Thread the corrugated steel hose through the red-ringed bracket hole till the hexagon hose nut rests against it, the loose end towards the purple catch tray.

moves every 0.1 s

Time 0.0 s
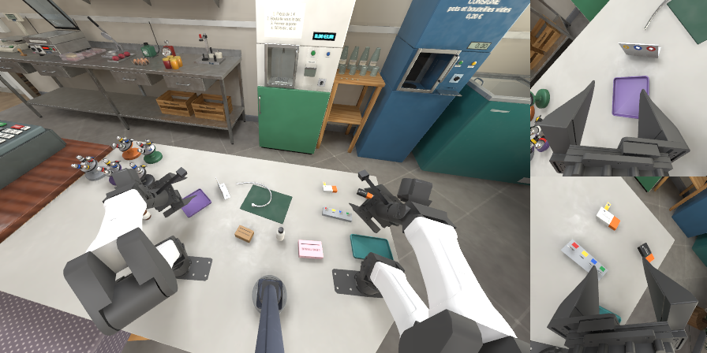C548 R582631348501576565571453553075 L428633359525572565548549427075

L500500500500500500460
L503500502500505503460
L508500505501513508460
L513499509502522514500
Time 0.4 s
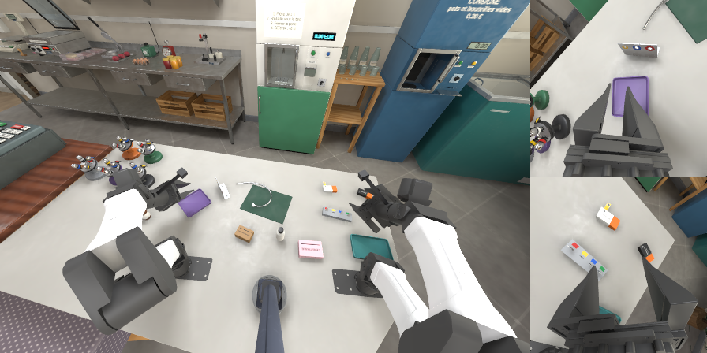C548 R582631348501576565571453553075 L429634359526573563546548425026

L518498513504532521500
L520494517507540527500
L521494519509545531500
L523495519510550533500
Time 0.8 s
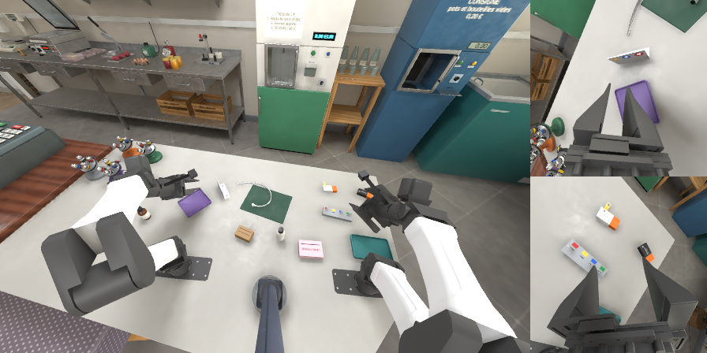C548 R582631348501576565571453553075 L435633363533576556511556418026

L524497518511552534500
L524499518511554533500
L524500516511555533500
L524502515510556532500
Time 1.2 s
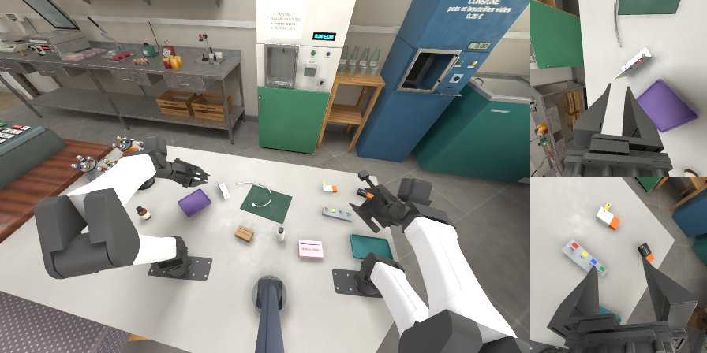C548 R582631348501576565571453553075 L443632369537580548461560430026

L525503513510557531500
L525503513511558530500
L525504512511559529500
L524505512511559528500
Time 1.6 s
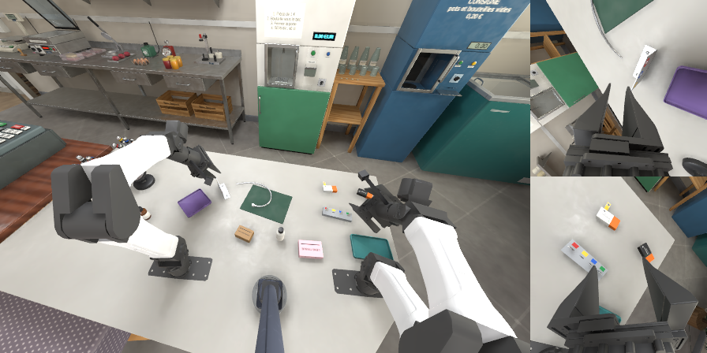C548 R582631348501576565571453553075 L451631374538584538422551465026

L523508512511560527500
L523510512510560525500
L522512511510561524500
L522514512510561523500
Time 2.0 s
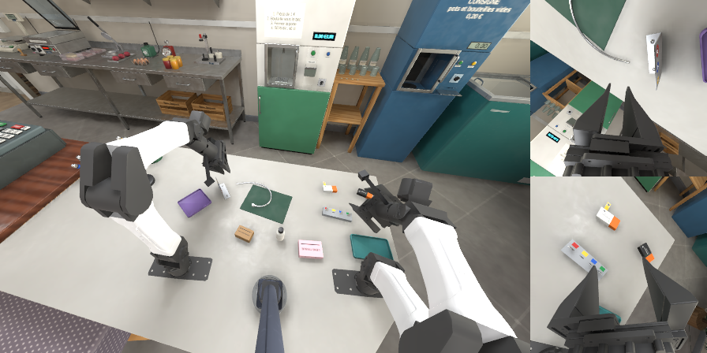C548 R582631348501576565571453553075 L459633378537588528407535512026

L522514512510562522500
L523514512510563520500
L523513513510563519500
L522514513510564518500
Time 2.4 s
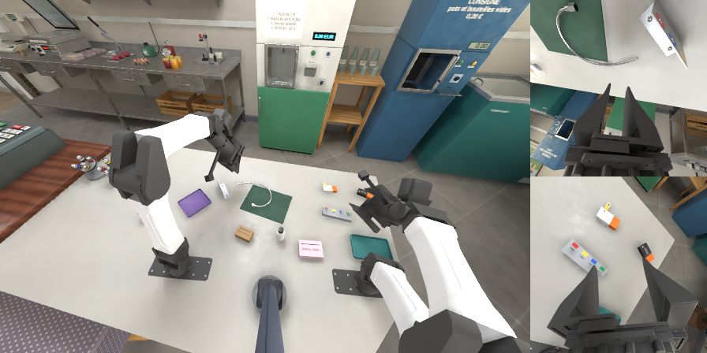C548 R582631348501576565571453553075 L467636382535592518422518559026

L522516513509565517500
L519523511508563516500
L516532509507560515500
L512541506505553513500
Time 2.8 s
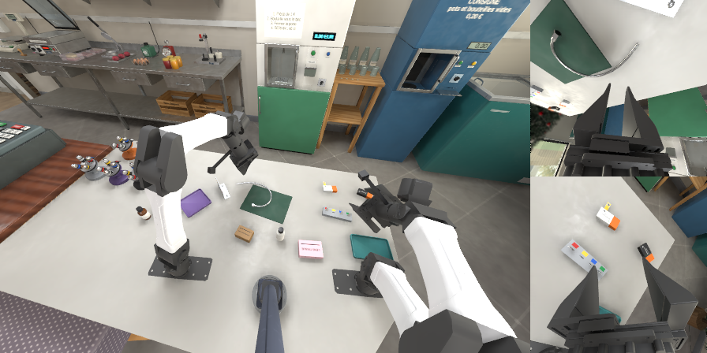C548 R582631348501576565571453553075 L474641385530595508459505591026

L507546503504544510500
L504544503503533507500
L501540502
L500534502
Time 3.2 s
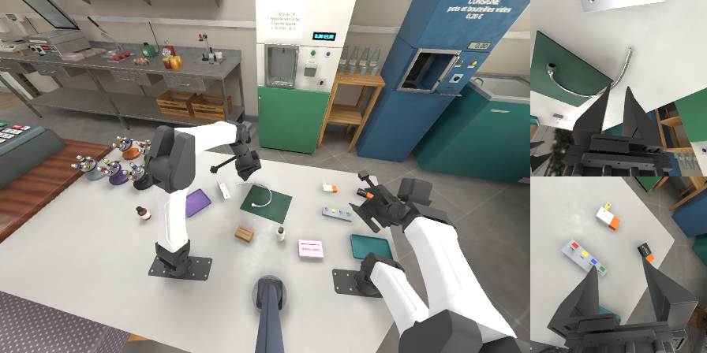C548 R582631348501576565571453553075 L474650385526597502486502599026

hold
hold
L503512503
hold
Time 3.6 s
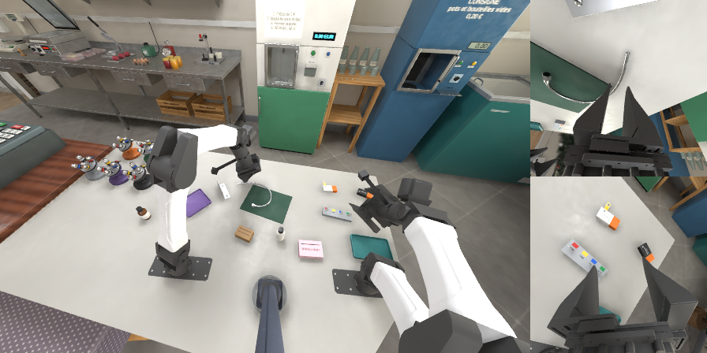C548 R582631348501576565571453553075 L475653386526597503490500599026

hold
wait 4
L498515499499504501500
L496519500499505500500
L495523500498506500500
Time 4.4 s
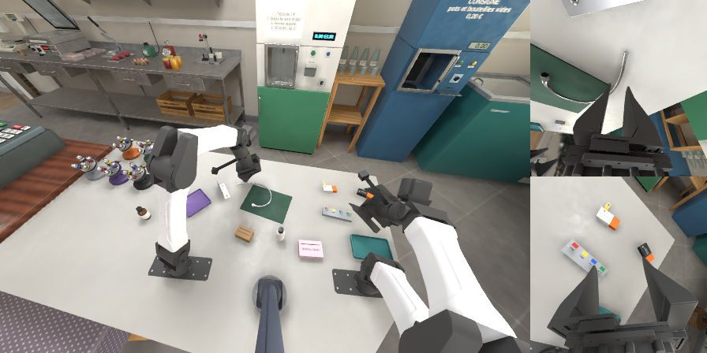C548 R582631348501576565571453553075 L475653386526597503491499600026

L495526501498506500500
L497525501498506500500
L498524501
L498522501
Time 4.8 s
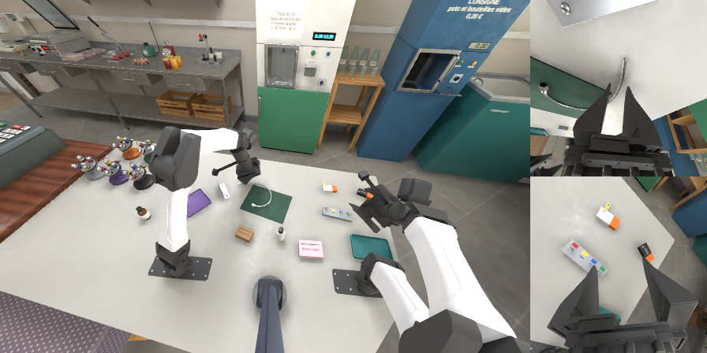C548 R582631348501576565571453553075 L474657386526597501496500600026

L498520501
L498519501
L498519501
hold
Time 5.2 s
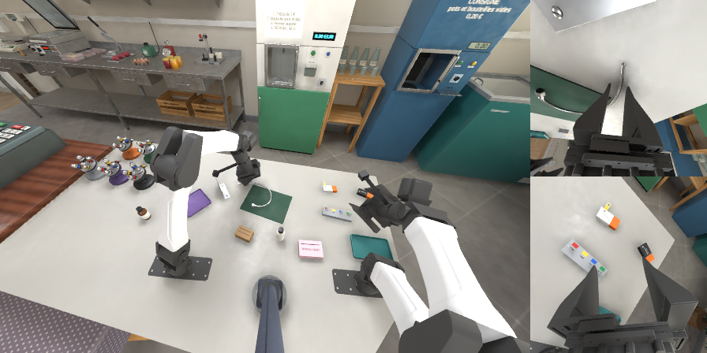C548 R582631348501576565571453553075 L474660386526597501497500600026

L497516500
hold
hold
L497516500499500500474
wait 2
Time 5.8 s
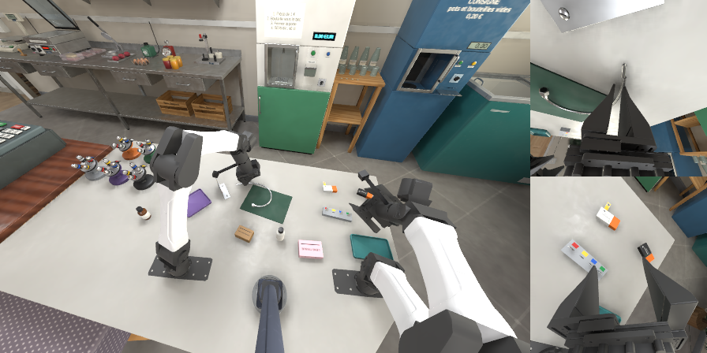C548 R582631348501576565571453553075 L474660385526596499497502600005

hold
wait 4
L496504502504498504500
L495492498507495507500
L493482492512491511500
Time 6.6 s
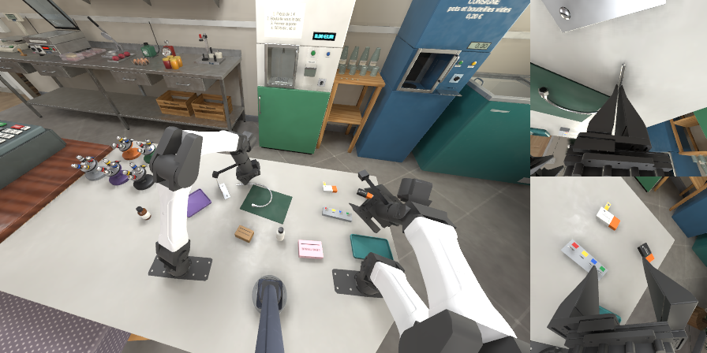C548 R582631348501576565571453553075 L474660385526597500496501600004

L491473486516487515500
L488468481520484518500
L488466479523483518500
L486471479525482517500
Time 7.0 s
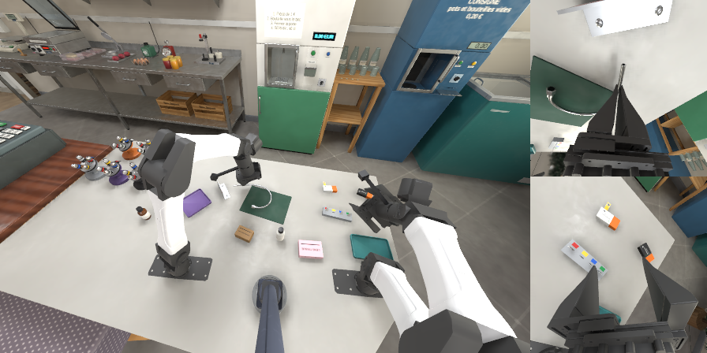C548 R582631348501576565571453553075 L472653379511598515488487598004

L483479479525481516500
L480487481522483514500
L480492485518485510500
L484494492
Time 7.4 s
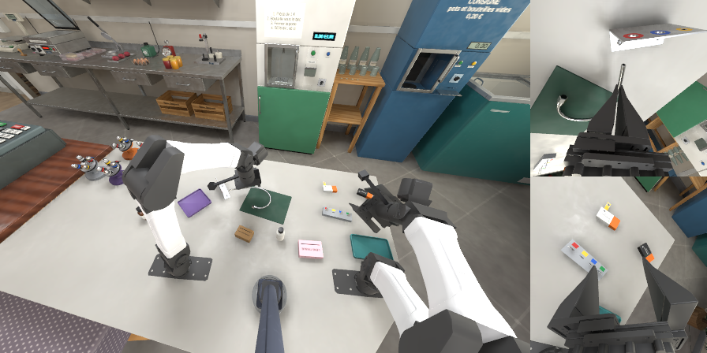C548 R582631348501576565571453553075 L468651372496595530480470593004

hold
L495494502508494501500
L499494503
hold
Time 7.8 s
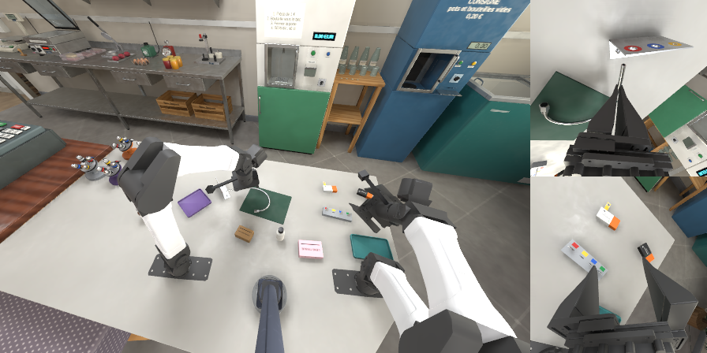C548 R582631348501576565571453553075 L466651372492594534476465591004

hold
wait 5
L496499503502500501500
L490501505502500502500
L487502506
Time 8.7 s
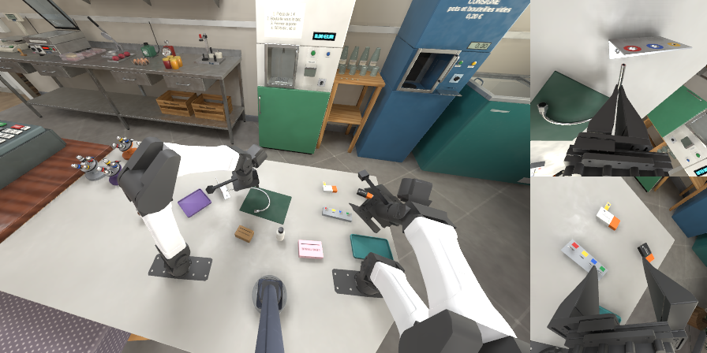C548 R582631348501576565571453553075 L465651372492593535475464590004

L485503506502499503500
L485502506
L487501506
L490499506502500502500
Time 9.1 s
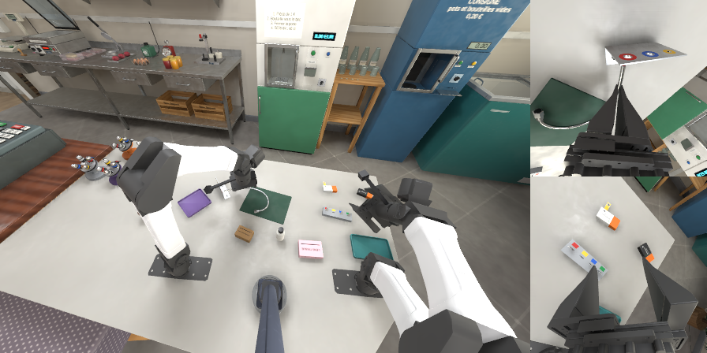C548 R582631348501576565571453553075 L462652373490593534475464590004

L493499505
hold
L495499503
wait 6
L494499501501500500500
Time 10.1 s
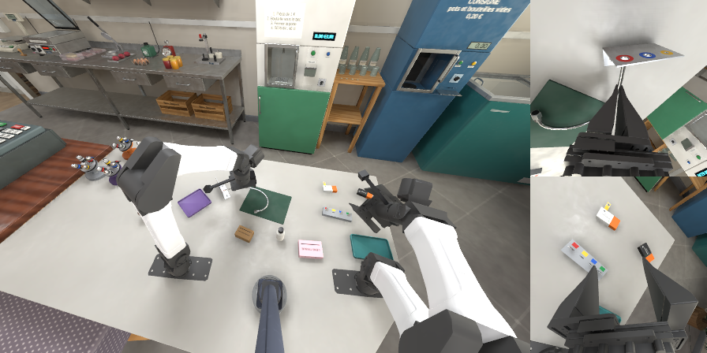C548 R582631348501576565571453553075 L462652374490593535476464590004

L492499499501501499500
L490499498
L489499497
L490498497
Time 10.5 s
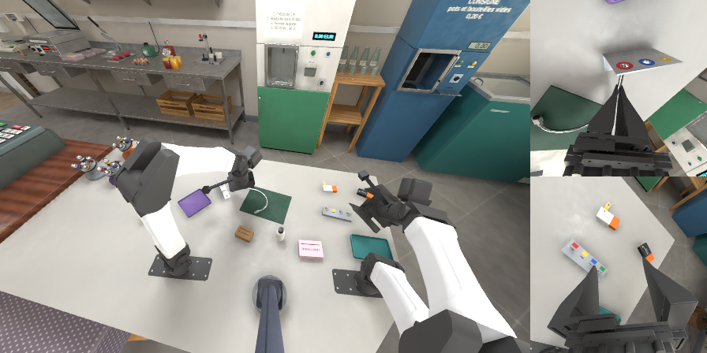C548 R582631348501576565571453553075 L460652373490593535476464590004

L490498497501500499500
L486497497500497502500
L482495496498495506500
L479494494496494509500
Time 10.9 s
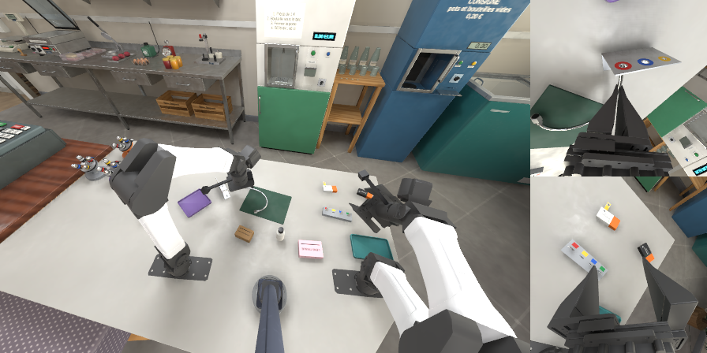C548 R582631348501576565571453553075 L460652373491593536476463590004

L475492492495493512500
L472492490493492514500
L468493488492492516500
hold
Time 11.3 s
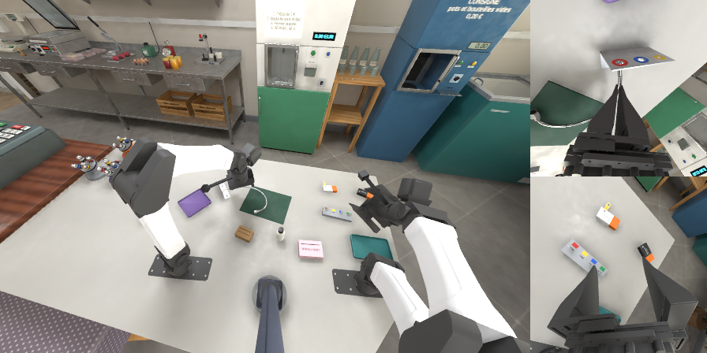C548 R582631348501576565571453553075 L459650373488593534474464589004

hold
L470499487
hold
L472499488
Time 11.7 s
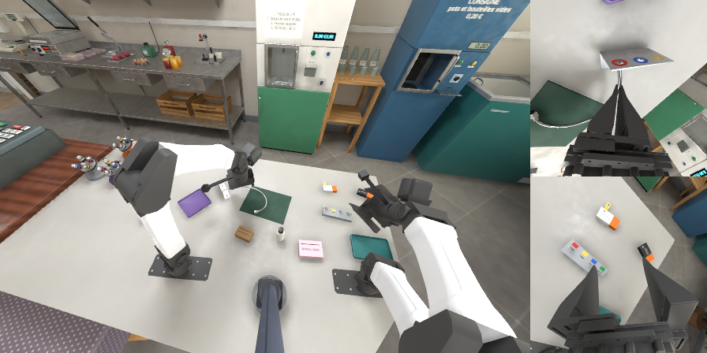C548 R582631348501576565571453553075 L459650373487593534474464589004

L480498491496496510500
L489498496499498506500
L498497500502499502500
L507497503504501499500
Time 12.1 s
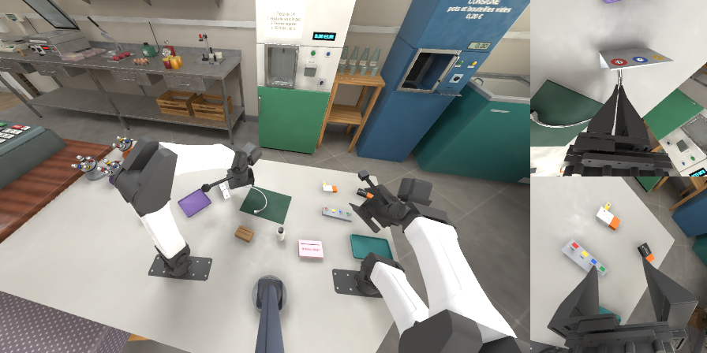C548 R582631348501576565571453553075 L460650374488593534473463589004

L510497504505501499500
L510496504506501499500
L510496505
L510496505506500498500
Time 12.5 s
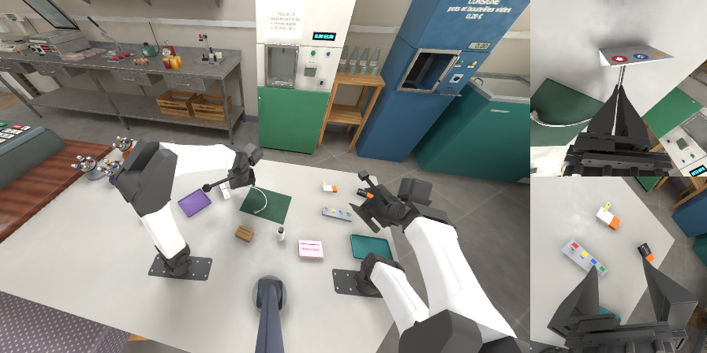C548 R582631348501576565571453553075 L461649374489592537474462589004

hold
L506497504
hold
hold
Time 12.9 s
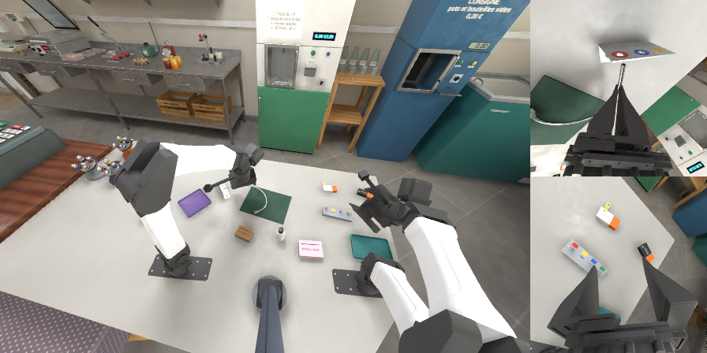C548 R582631348501576565571453553075 L462649374489592538474460588004

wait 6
L499499499500499499500
L496500496497498498500
L495501495496497497500
L494502494495497497500
L495502493495497497500
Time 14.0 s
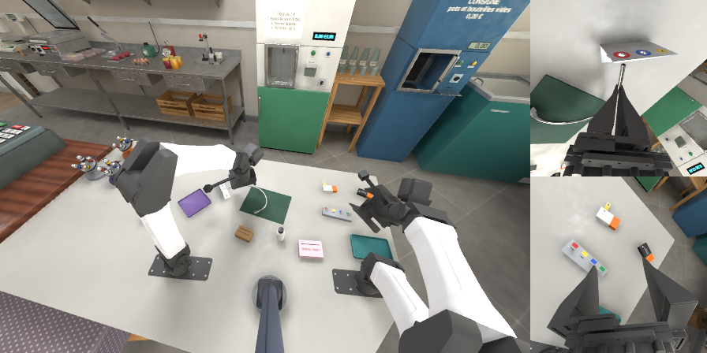C548 R582631348501576565571453553075 L462650374490593536472462588004

L495501494495497497500
hold
L497500495
hold
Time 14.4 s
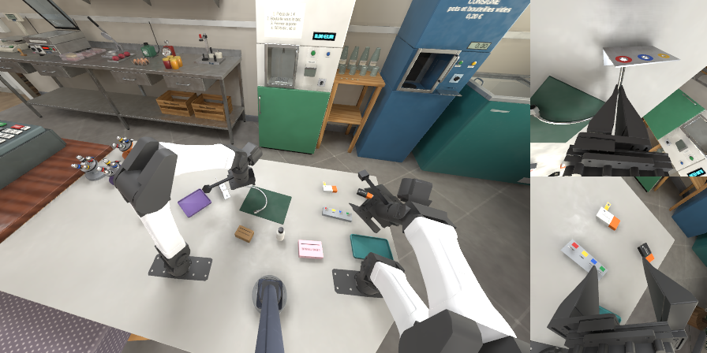C548 R582631348501576565571453553075 L461650373491594534471465589004

hold
hold
hold
hold
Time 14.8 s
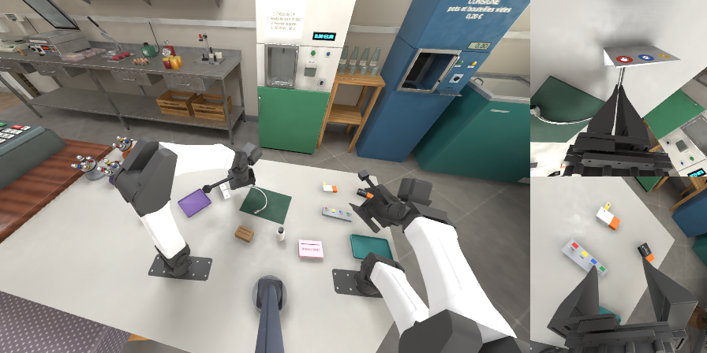C548 R582631348501576565571453553075 L461650373491594533471465589004

hold
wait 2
L495498498499497500500
L492498498499496500500
L490498498499495500500
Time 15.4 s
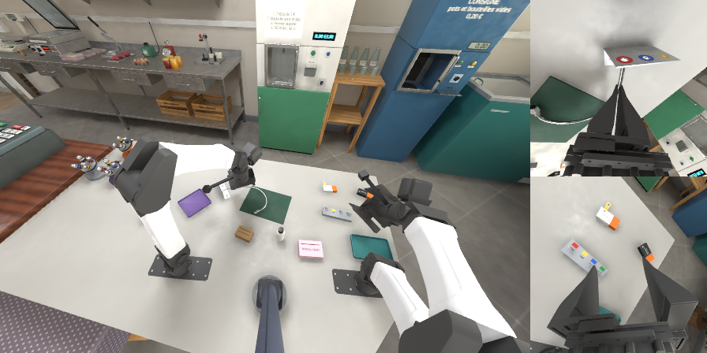C548 R582631348501576565571453553075 L461650373491594533471465589004

L489498498499494500500
L490498498
L491498497499495500500
hold
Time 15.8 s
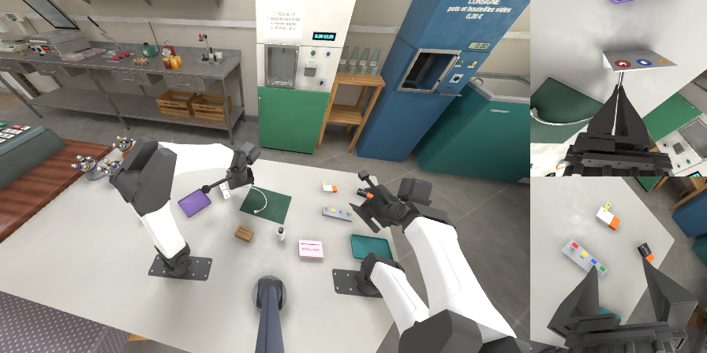C548 R582631348501576565571453553075 L460651373490594533468466588004

hold
hold
hold
hold
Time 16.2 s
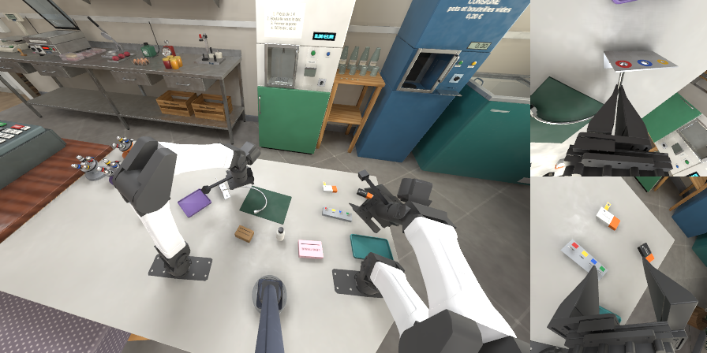C548 R582631348501576565571453553075 L460651373490594533467466588004

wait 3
L493503498
L493508498
L493510498500499501500
L493510498500500501500
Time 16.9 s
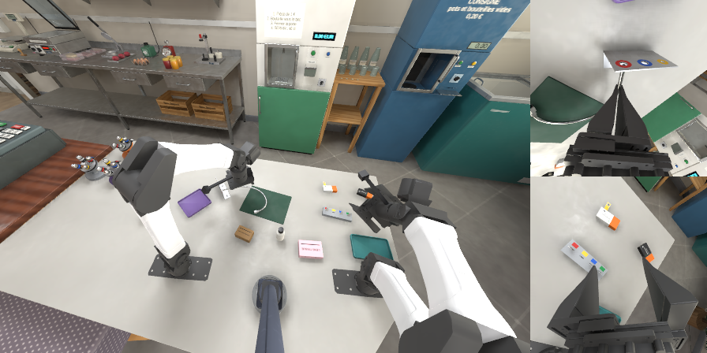C548 R582631348501576565571453553075 L460651373490594533467466588004

L494507498
L496500500501501499500
L496497501502501498500
L495497500
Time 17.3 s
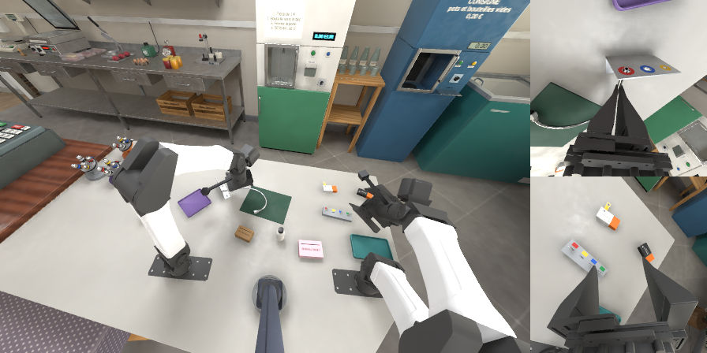C548 R582631348501576565571453553075 L459653372490594532467467588004

L494497499
hold
hold
hold
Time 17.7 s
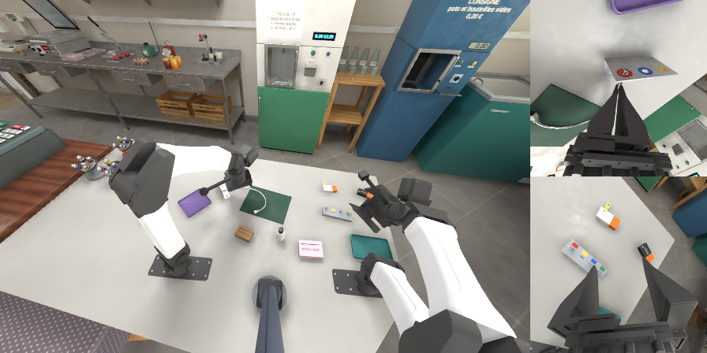C548 R582631348501576565571453553075 L458652372490594533467466588004

hold
hold
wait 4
L497497499499501503500
L495495499498502507500
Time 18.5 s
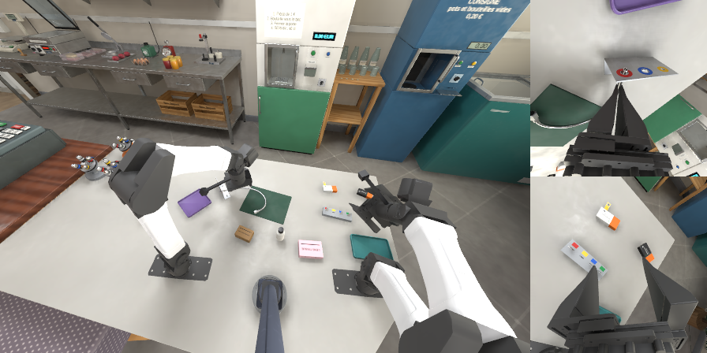C548 R582631348501576565571453553075 L458652372490594533468466588004

L492494497497502509500
L489492495495502512500
L486492495494501513500
L485494494494501514500
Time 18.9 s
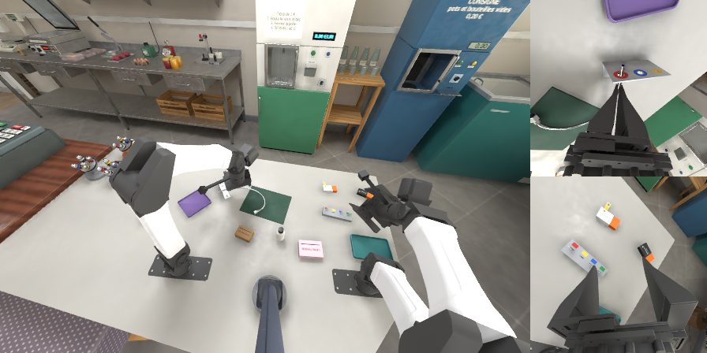C548 R582631348501576565571453553075 L456651371485594530470466589004

L487496494
L490496495496502510500
hold
L494497498
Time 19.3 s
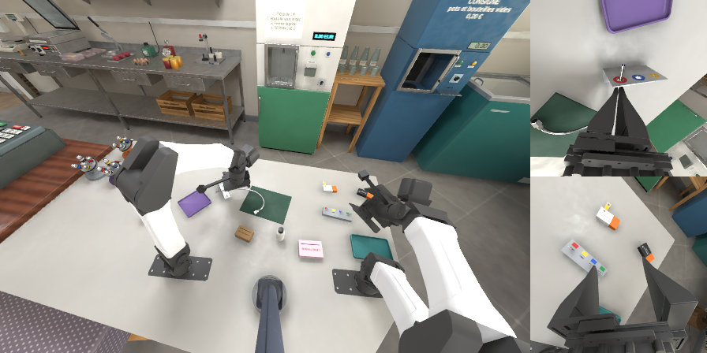C548 R582631348501576565571453553075 L454650370480594528472468590004

hold
hold
hold
hold
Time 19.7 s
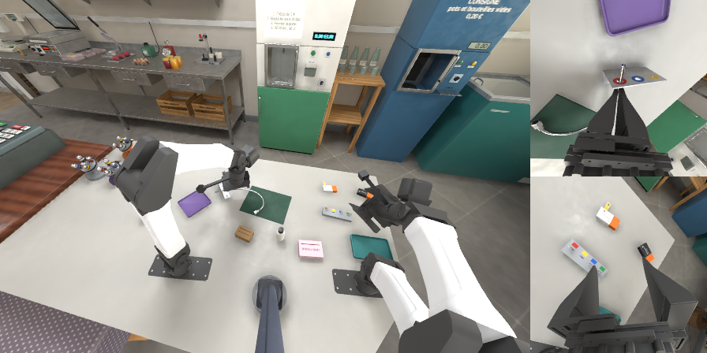C548 R582631348501576565571453553075 L454650370479594527472468591004

hold
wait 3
L499494503501501502536
L500489504503501500500
L501481504503501496500
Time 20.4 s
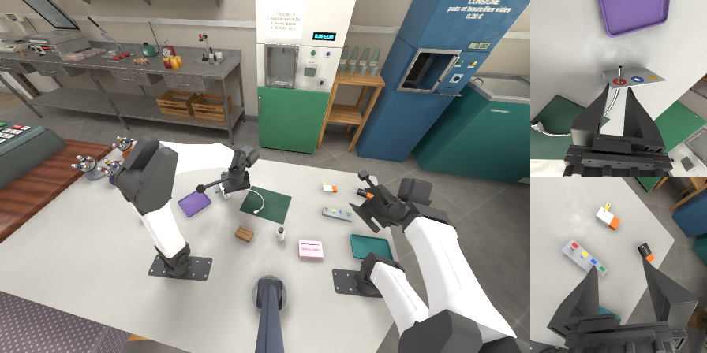C548 R582631348501576565571453553075 L454650370478594527473468591039

L502473504504501492500
L500469502505501486500
L498468499506501480500
L493474497507501476500
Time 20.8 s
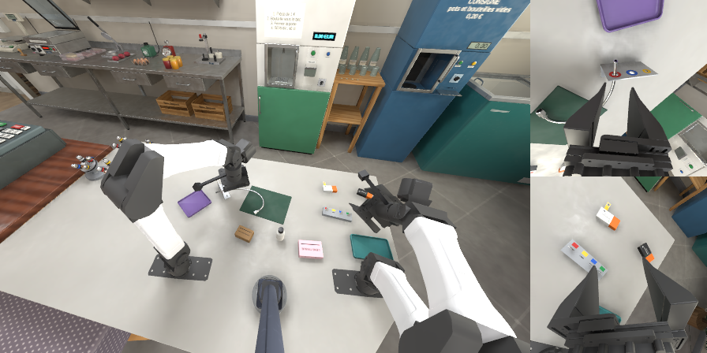C548 R582631348501576565571453553075 L453643370487594531469466589040

L488483494507501474500
L486495490506502473500
L487501490506503472500
L490502493508504471500
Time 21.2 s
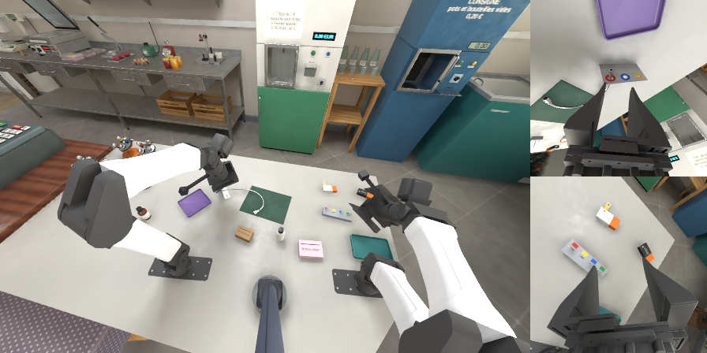C548 R582631348501576565571453553075 L447641367505593536460469586040

L493503496510504470500
L497507498511505470500
L501514499510505471500
L506521500508504475500
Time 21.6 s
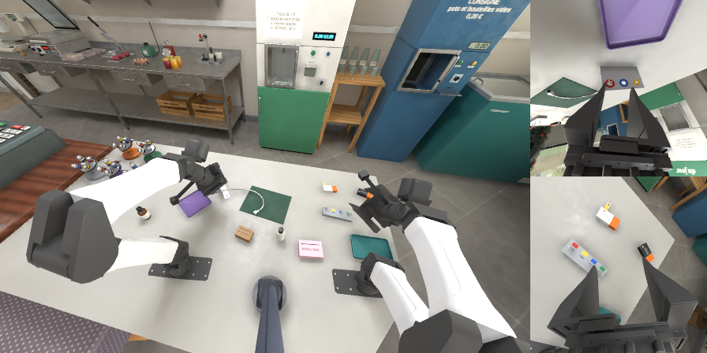C548 R582631348501576565571453553075 L443644364526587542452473584040

L510525501505503480500
L515523502504504485500
L517518504504504489500
L514511505
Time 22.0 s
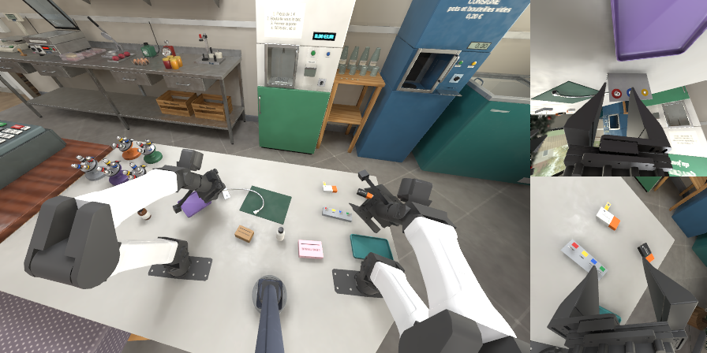C548 R582631348501576565571453553075 L445650363537582543451478585040

hold
hold
hold
hold
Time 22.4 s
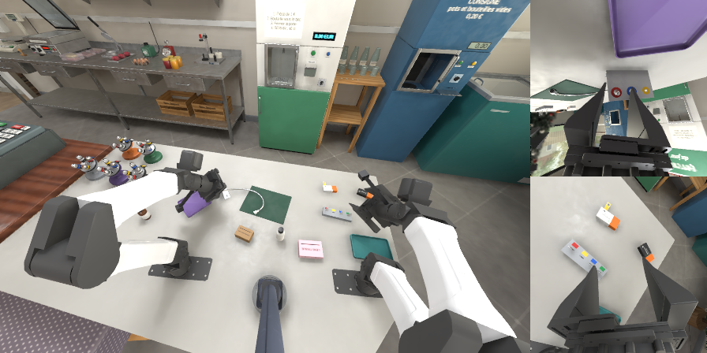C548 R582631348501576565571453553075 L447650365540580545452477584040

hold
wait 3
L505501505501500499500
L507496511503499500500
L507495512
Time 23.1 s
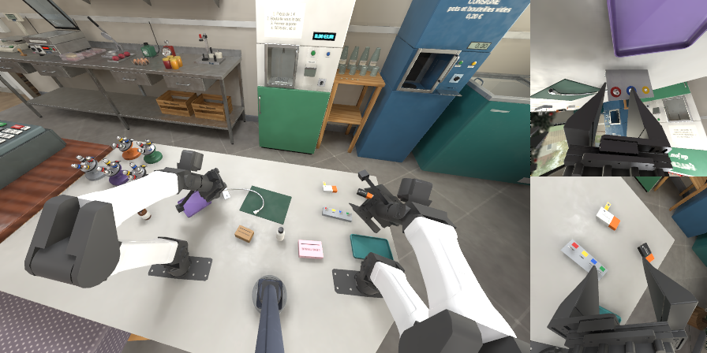C548 R582631348501576565571453553075 L447650365540580545452477584040

hold
hold
hold
L503493511504499499460
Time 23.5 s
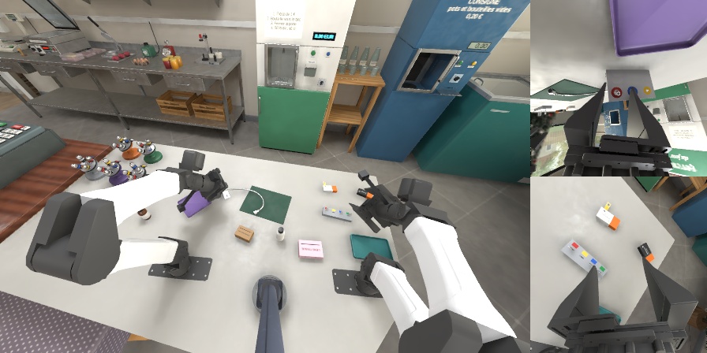C548 R582631348501576565571453553075 L448651366539580545452476584038

L503493510
hold
hold
hold
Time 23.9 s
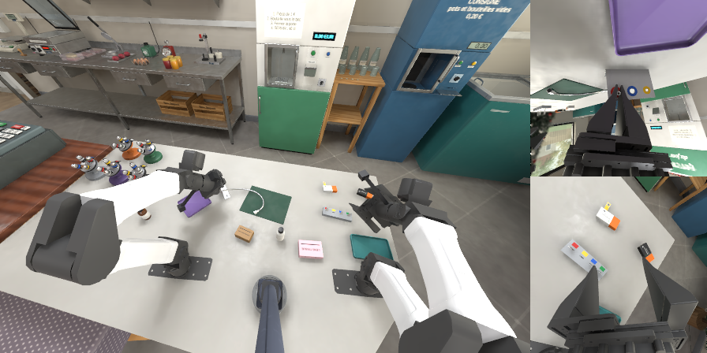C548 R582631348501576565571453553075 L448651366540580545451476584005

hold
L492499498501499501500
L482502489499499502500
L473497489500499503500
L465491491501500504500
L455493491498500508500
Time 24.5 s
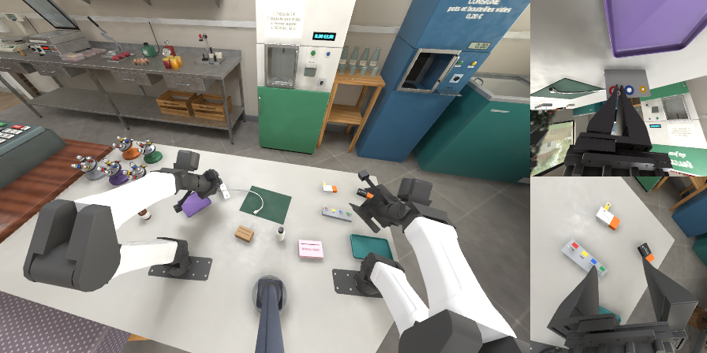C548 R582631348501576565571453553075 L444649364540579546450476583005

L447496493495501511500
L436496499493502516500
L428494506492503519500
L422495509491504520500
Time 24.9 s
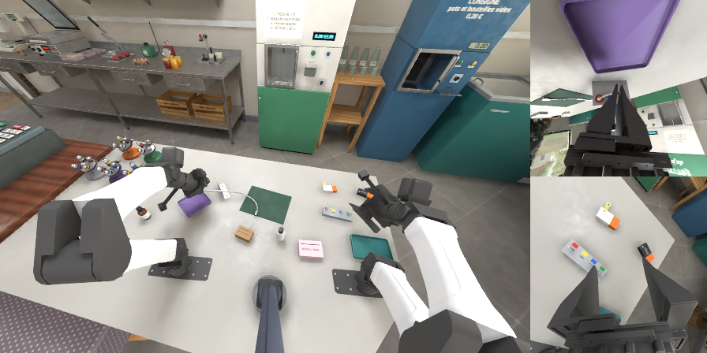C548 R582631348501576565571453553075 L429648364532584543451476584005

L420496507491505521500
L418496502490506522500
L419496498490507522500
L421496494490507522500
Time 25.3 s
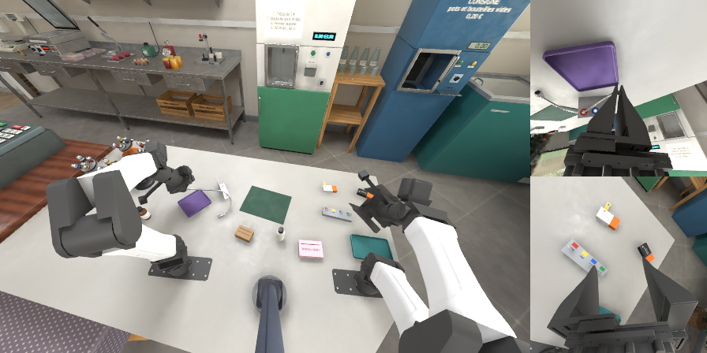C548 R582631348501576565571453553075 L412648366523591535456478587005

L419495494492506524500
L419494495493504525500
L423494497495504525500
L430493502497503524500
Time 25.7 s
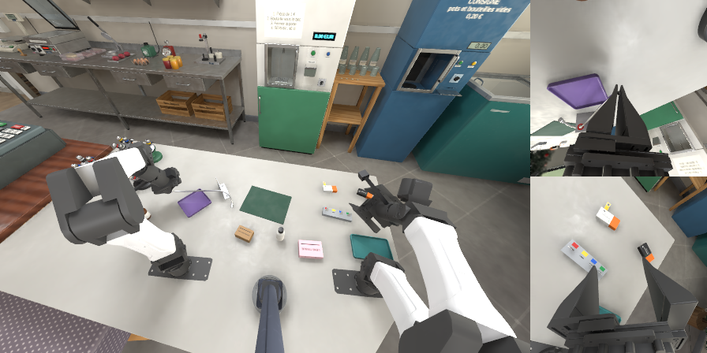C548 R582631348501576565571453553075 L396648364513595529461478590005

L438492507499503521500
L443490508500501520500
L442487509500499521500
L440484508501498522500
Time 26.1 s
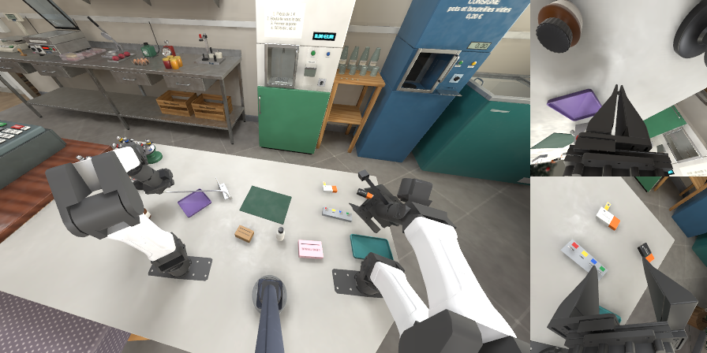C548 R582631348501576565571453553075 L388648363507596527466477591005

L437483508502497523500
L434482507502496524500
L433480507503495524500
L437479509503495523500
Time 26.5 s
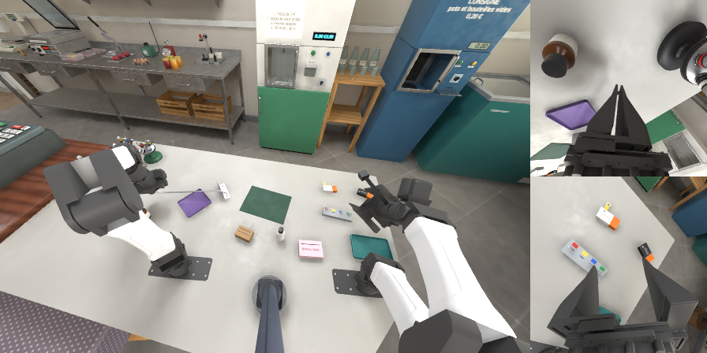C548 R582631348501576565571453553075 L380648363499597525467476591005

L443479510504495522500
L449479510504495521500
hold
hold
L460488510502494518500
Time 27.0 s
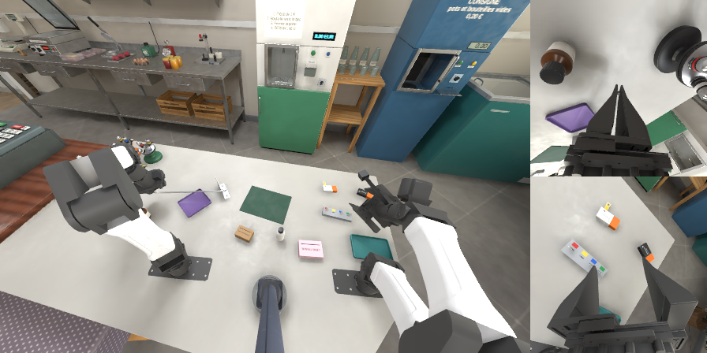C548 R582631348501576565571453553075 L379648363498597525468476592005

L469498511500494516500
L479508510497493514500
L488515509495493512500
L495519507494494511500
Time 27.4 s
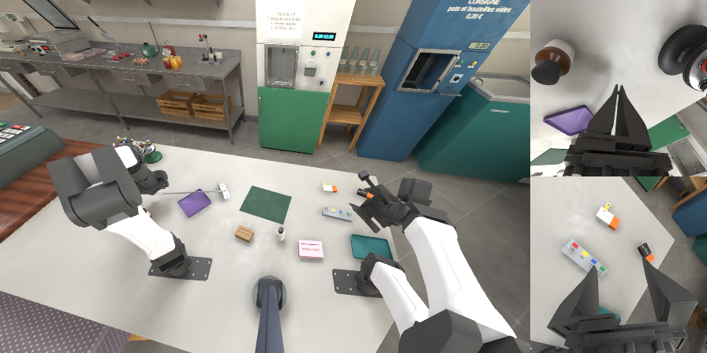C548 R582631348501576565571453553075 L380651364498598521468479592005

L502522503493494508500
L505523500492494505500
L505522498492495504500
L502517498
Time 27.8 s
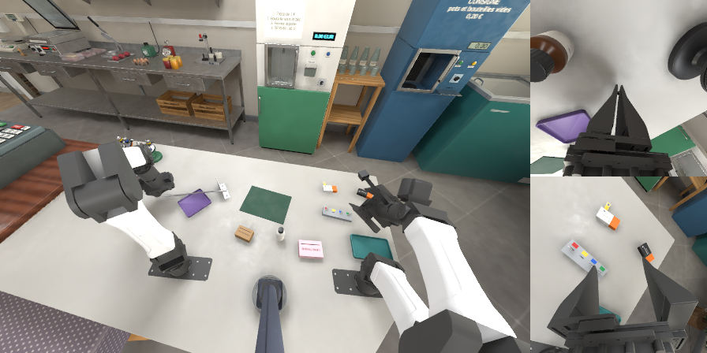C548 R582631348501576565571453553075 L383656364495599515466485593005

L500513499496496504500
hold
hold
hold
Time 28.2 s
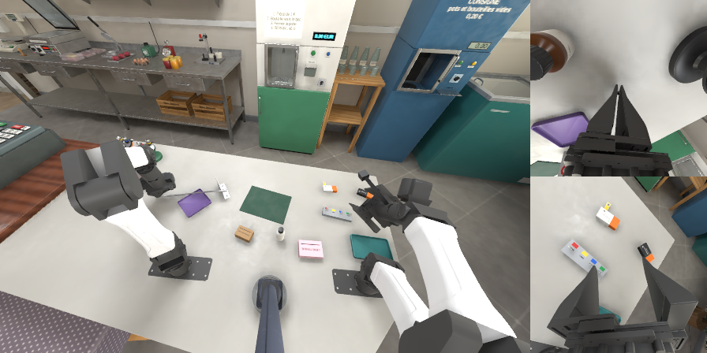C548 R582631348501576565571453553075 L383656365492599513464485592005

L500506499499499501540
L501501499499500500500
L501489499500500500500
L502474498501500500500
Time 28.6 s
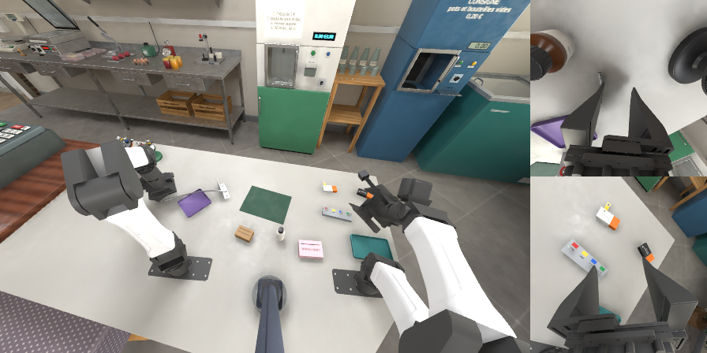C548 R582631348501576565571453553075 L383657365492599513464485592045

L505457498501500501500
L508439499
L511427501
L516426498
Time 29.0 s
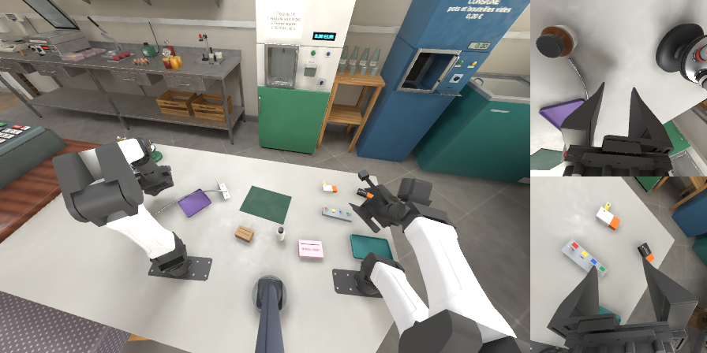C548 R582631348501576565571453553075 L384644366491598516465482592045

L519436492
L520448487497499499500
L516464485
hold
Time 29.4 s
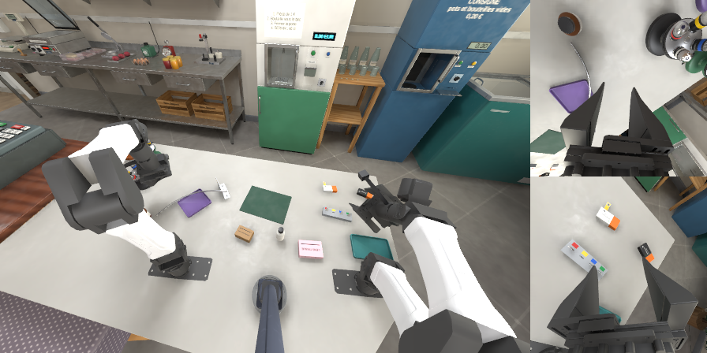C548 R582631348501576565571453553075 L388631366491598517465481592045

L507485489
hold
hold
hold
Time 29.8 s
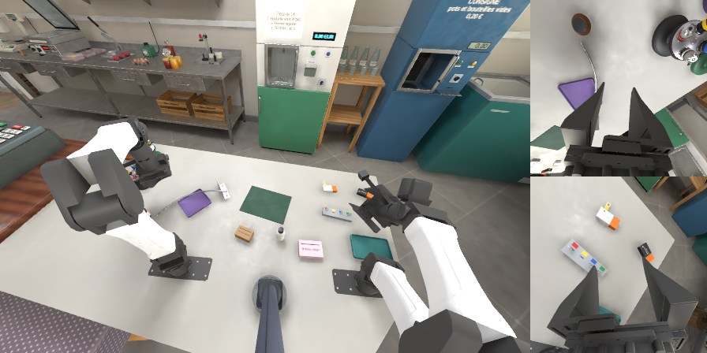C548 R582631348501576565571453553075 L389630363493599513464485592045

hold
hold
hold
hold
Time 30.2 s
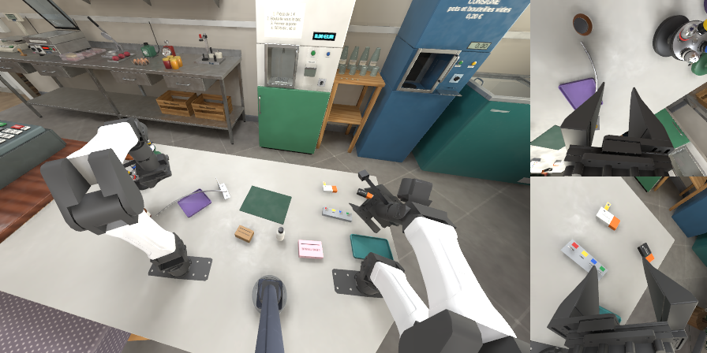C548 R582631348501576565571453553075 L389630363493599513464485592045

hold
hold
hold
hold
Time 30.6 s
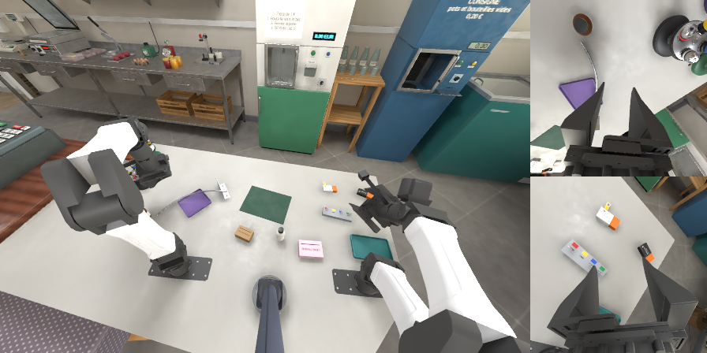C548 R582631348501576565571453553075 L389630363493599513464485592045

done
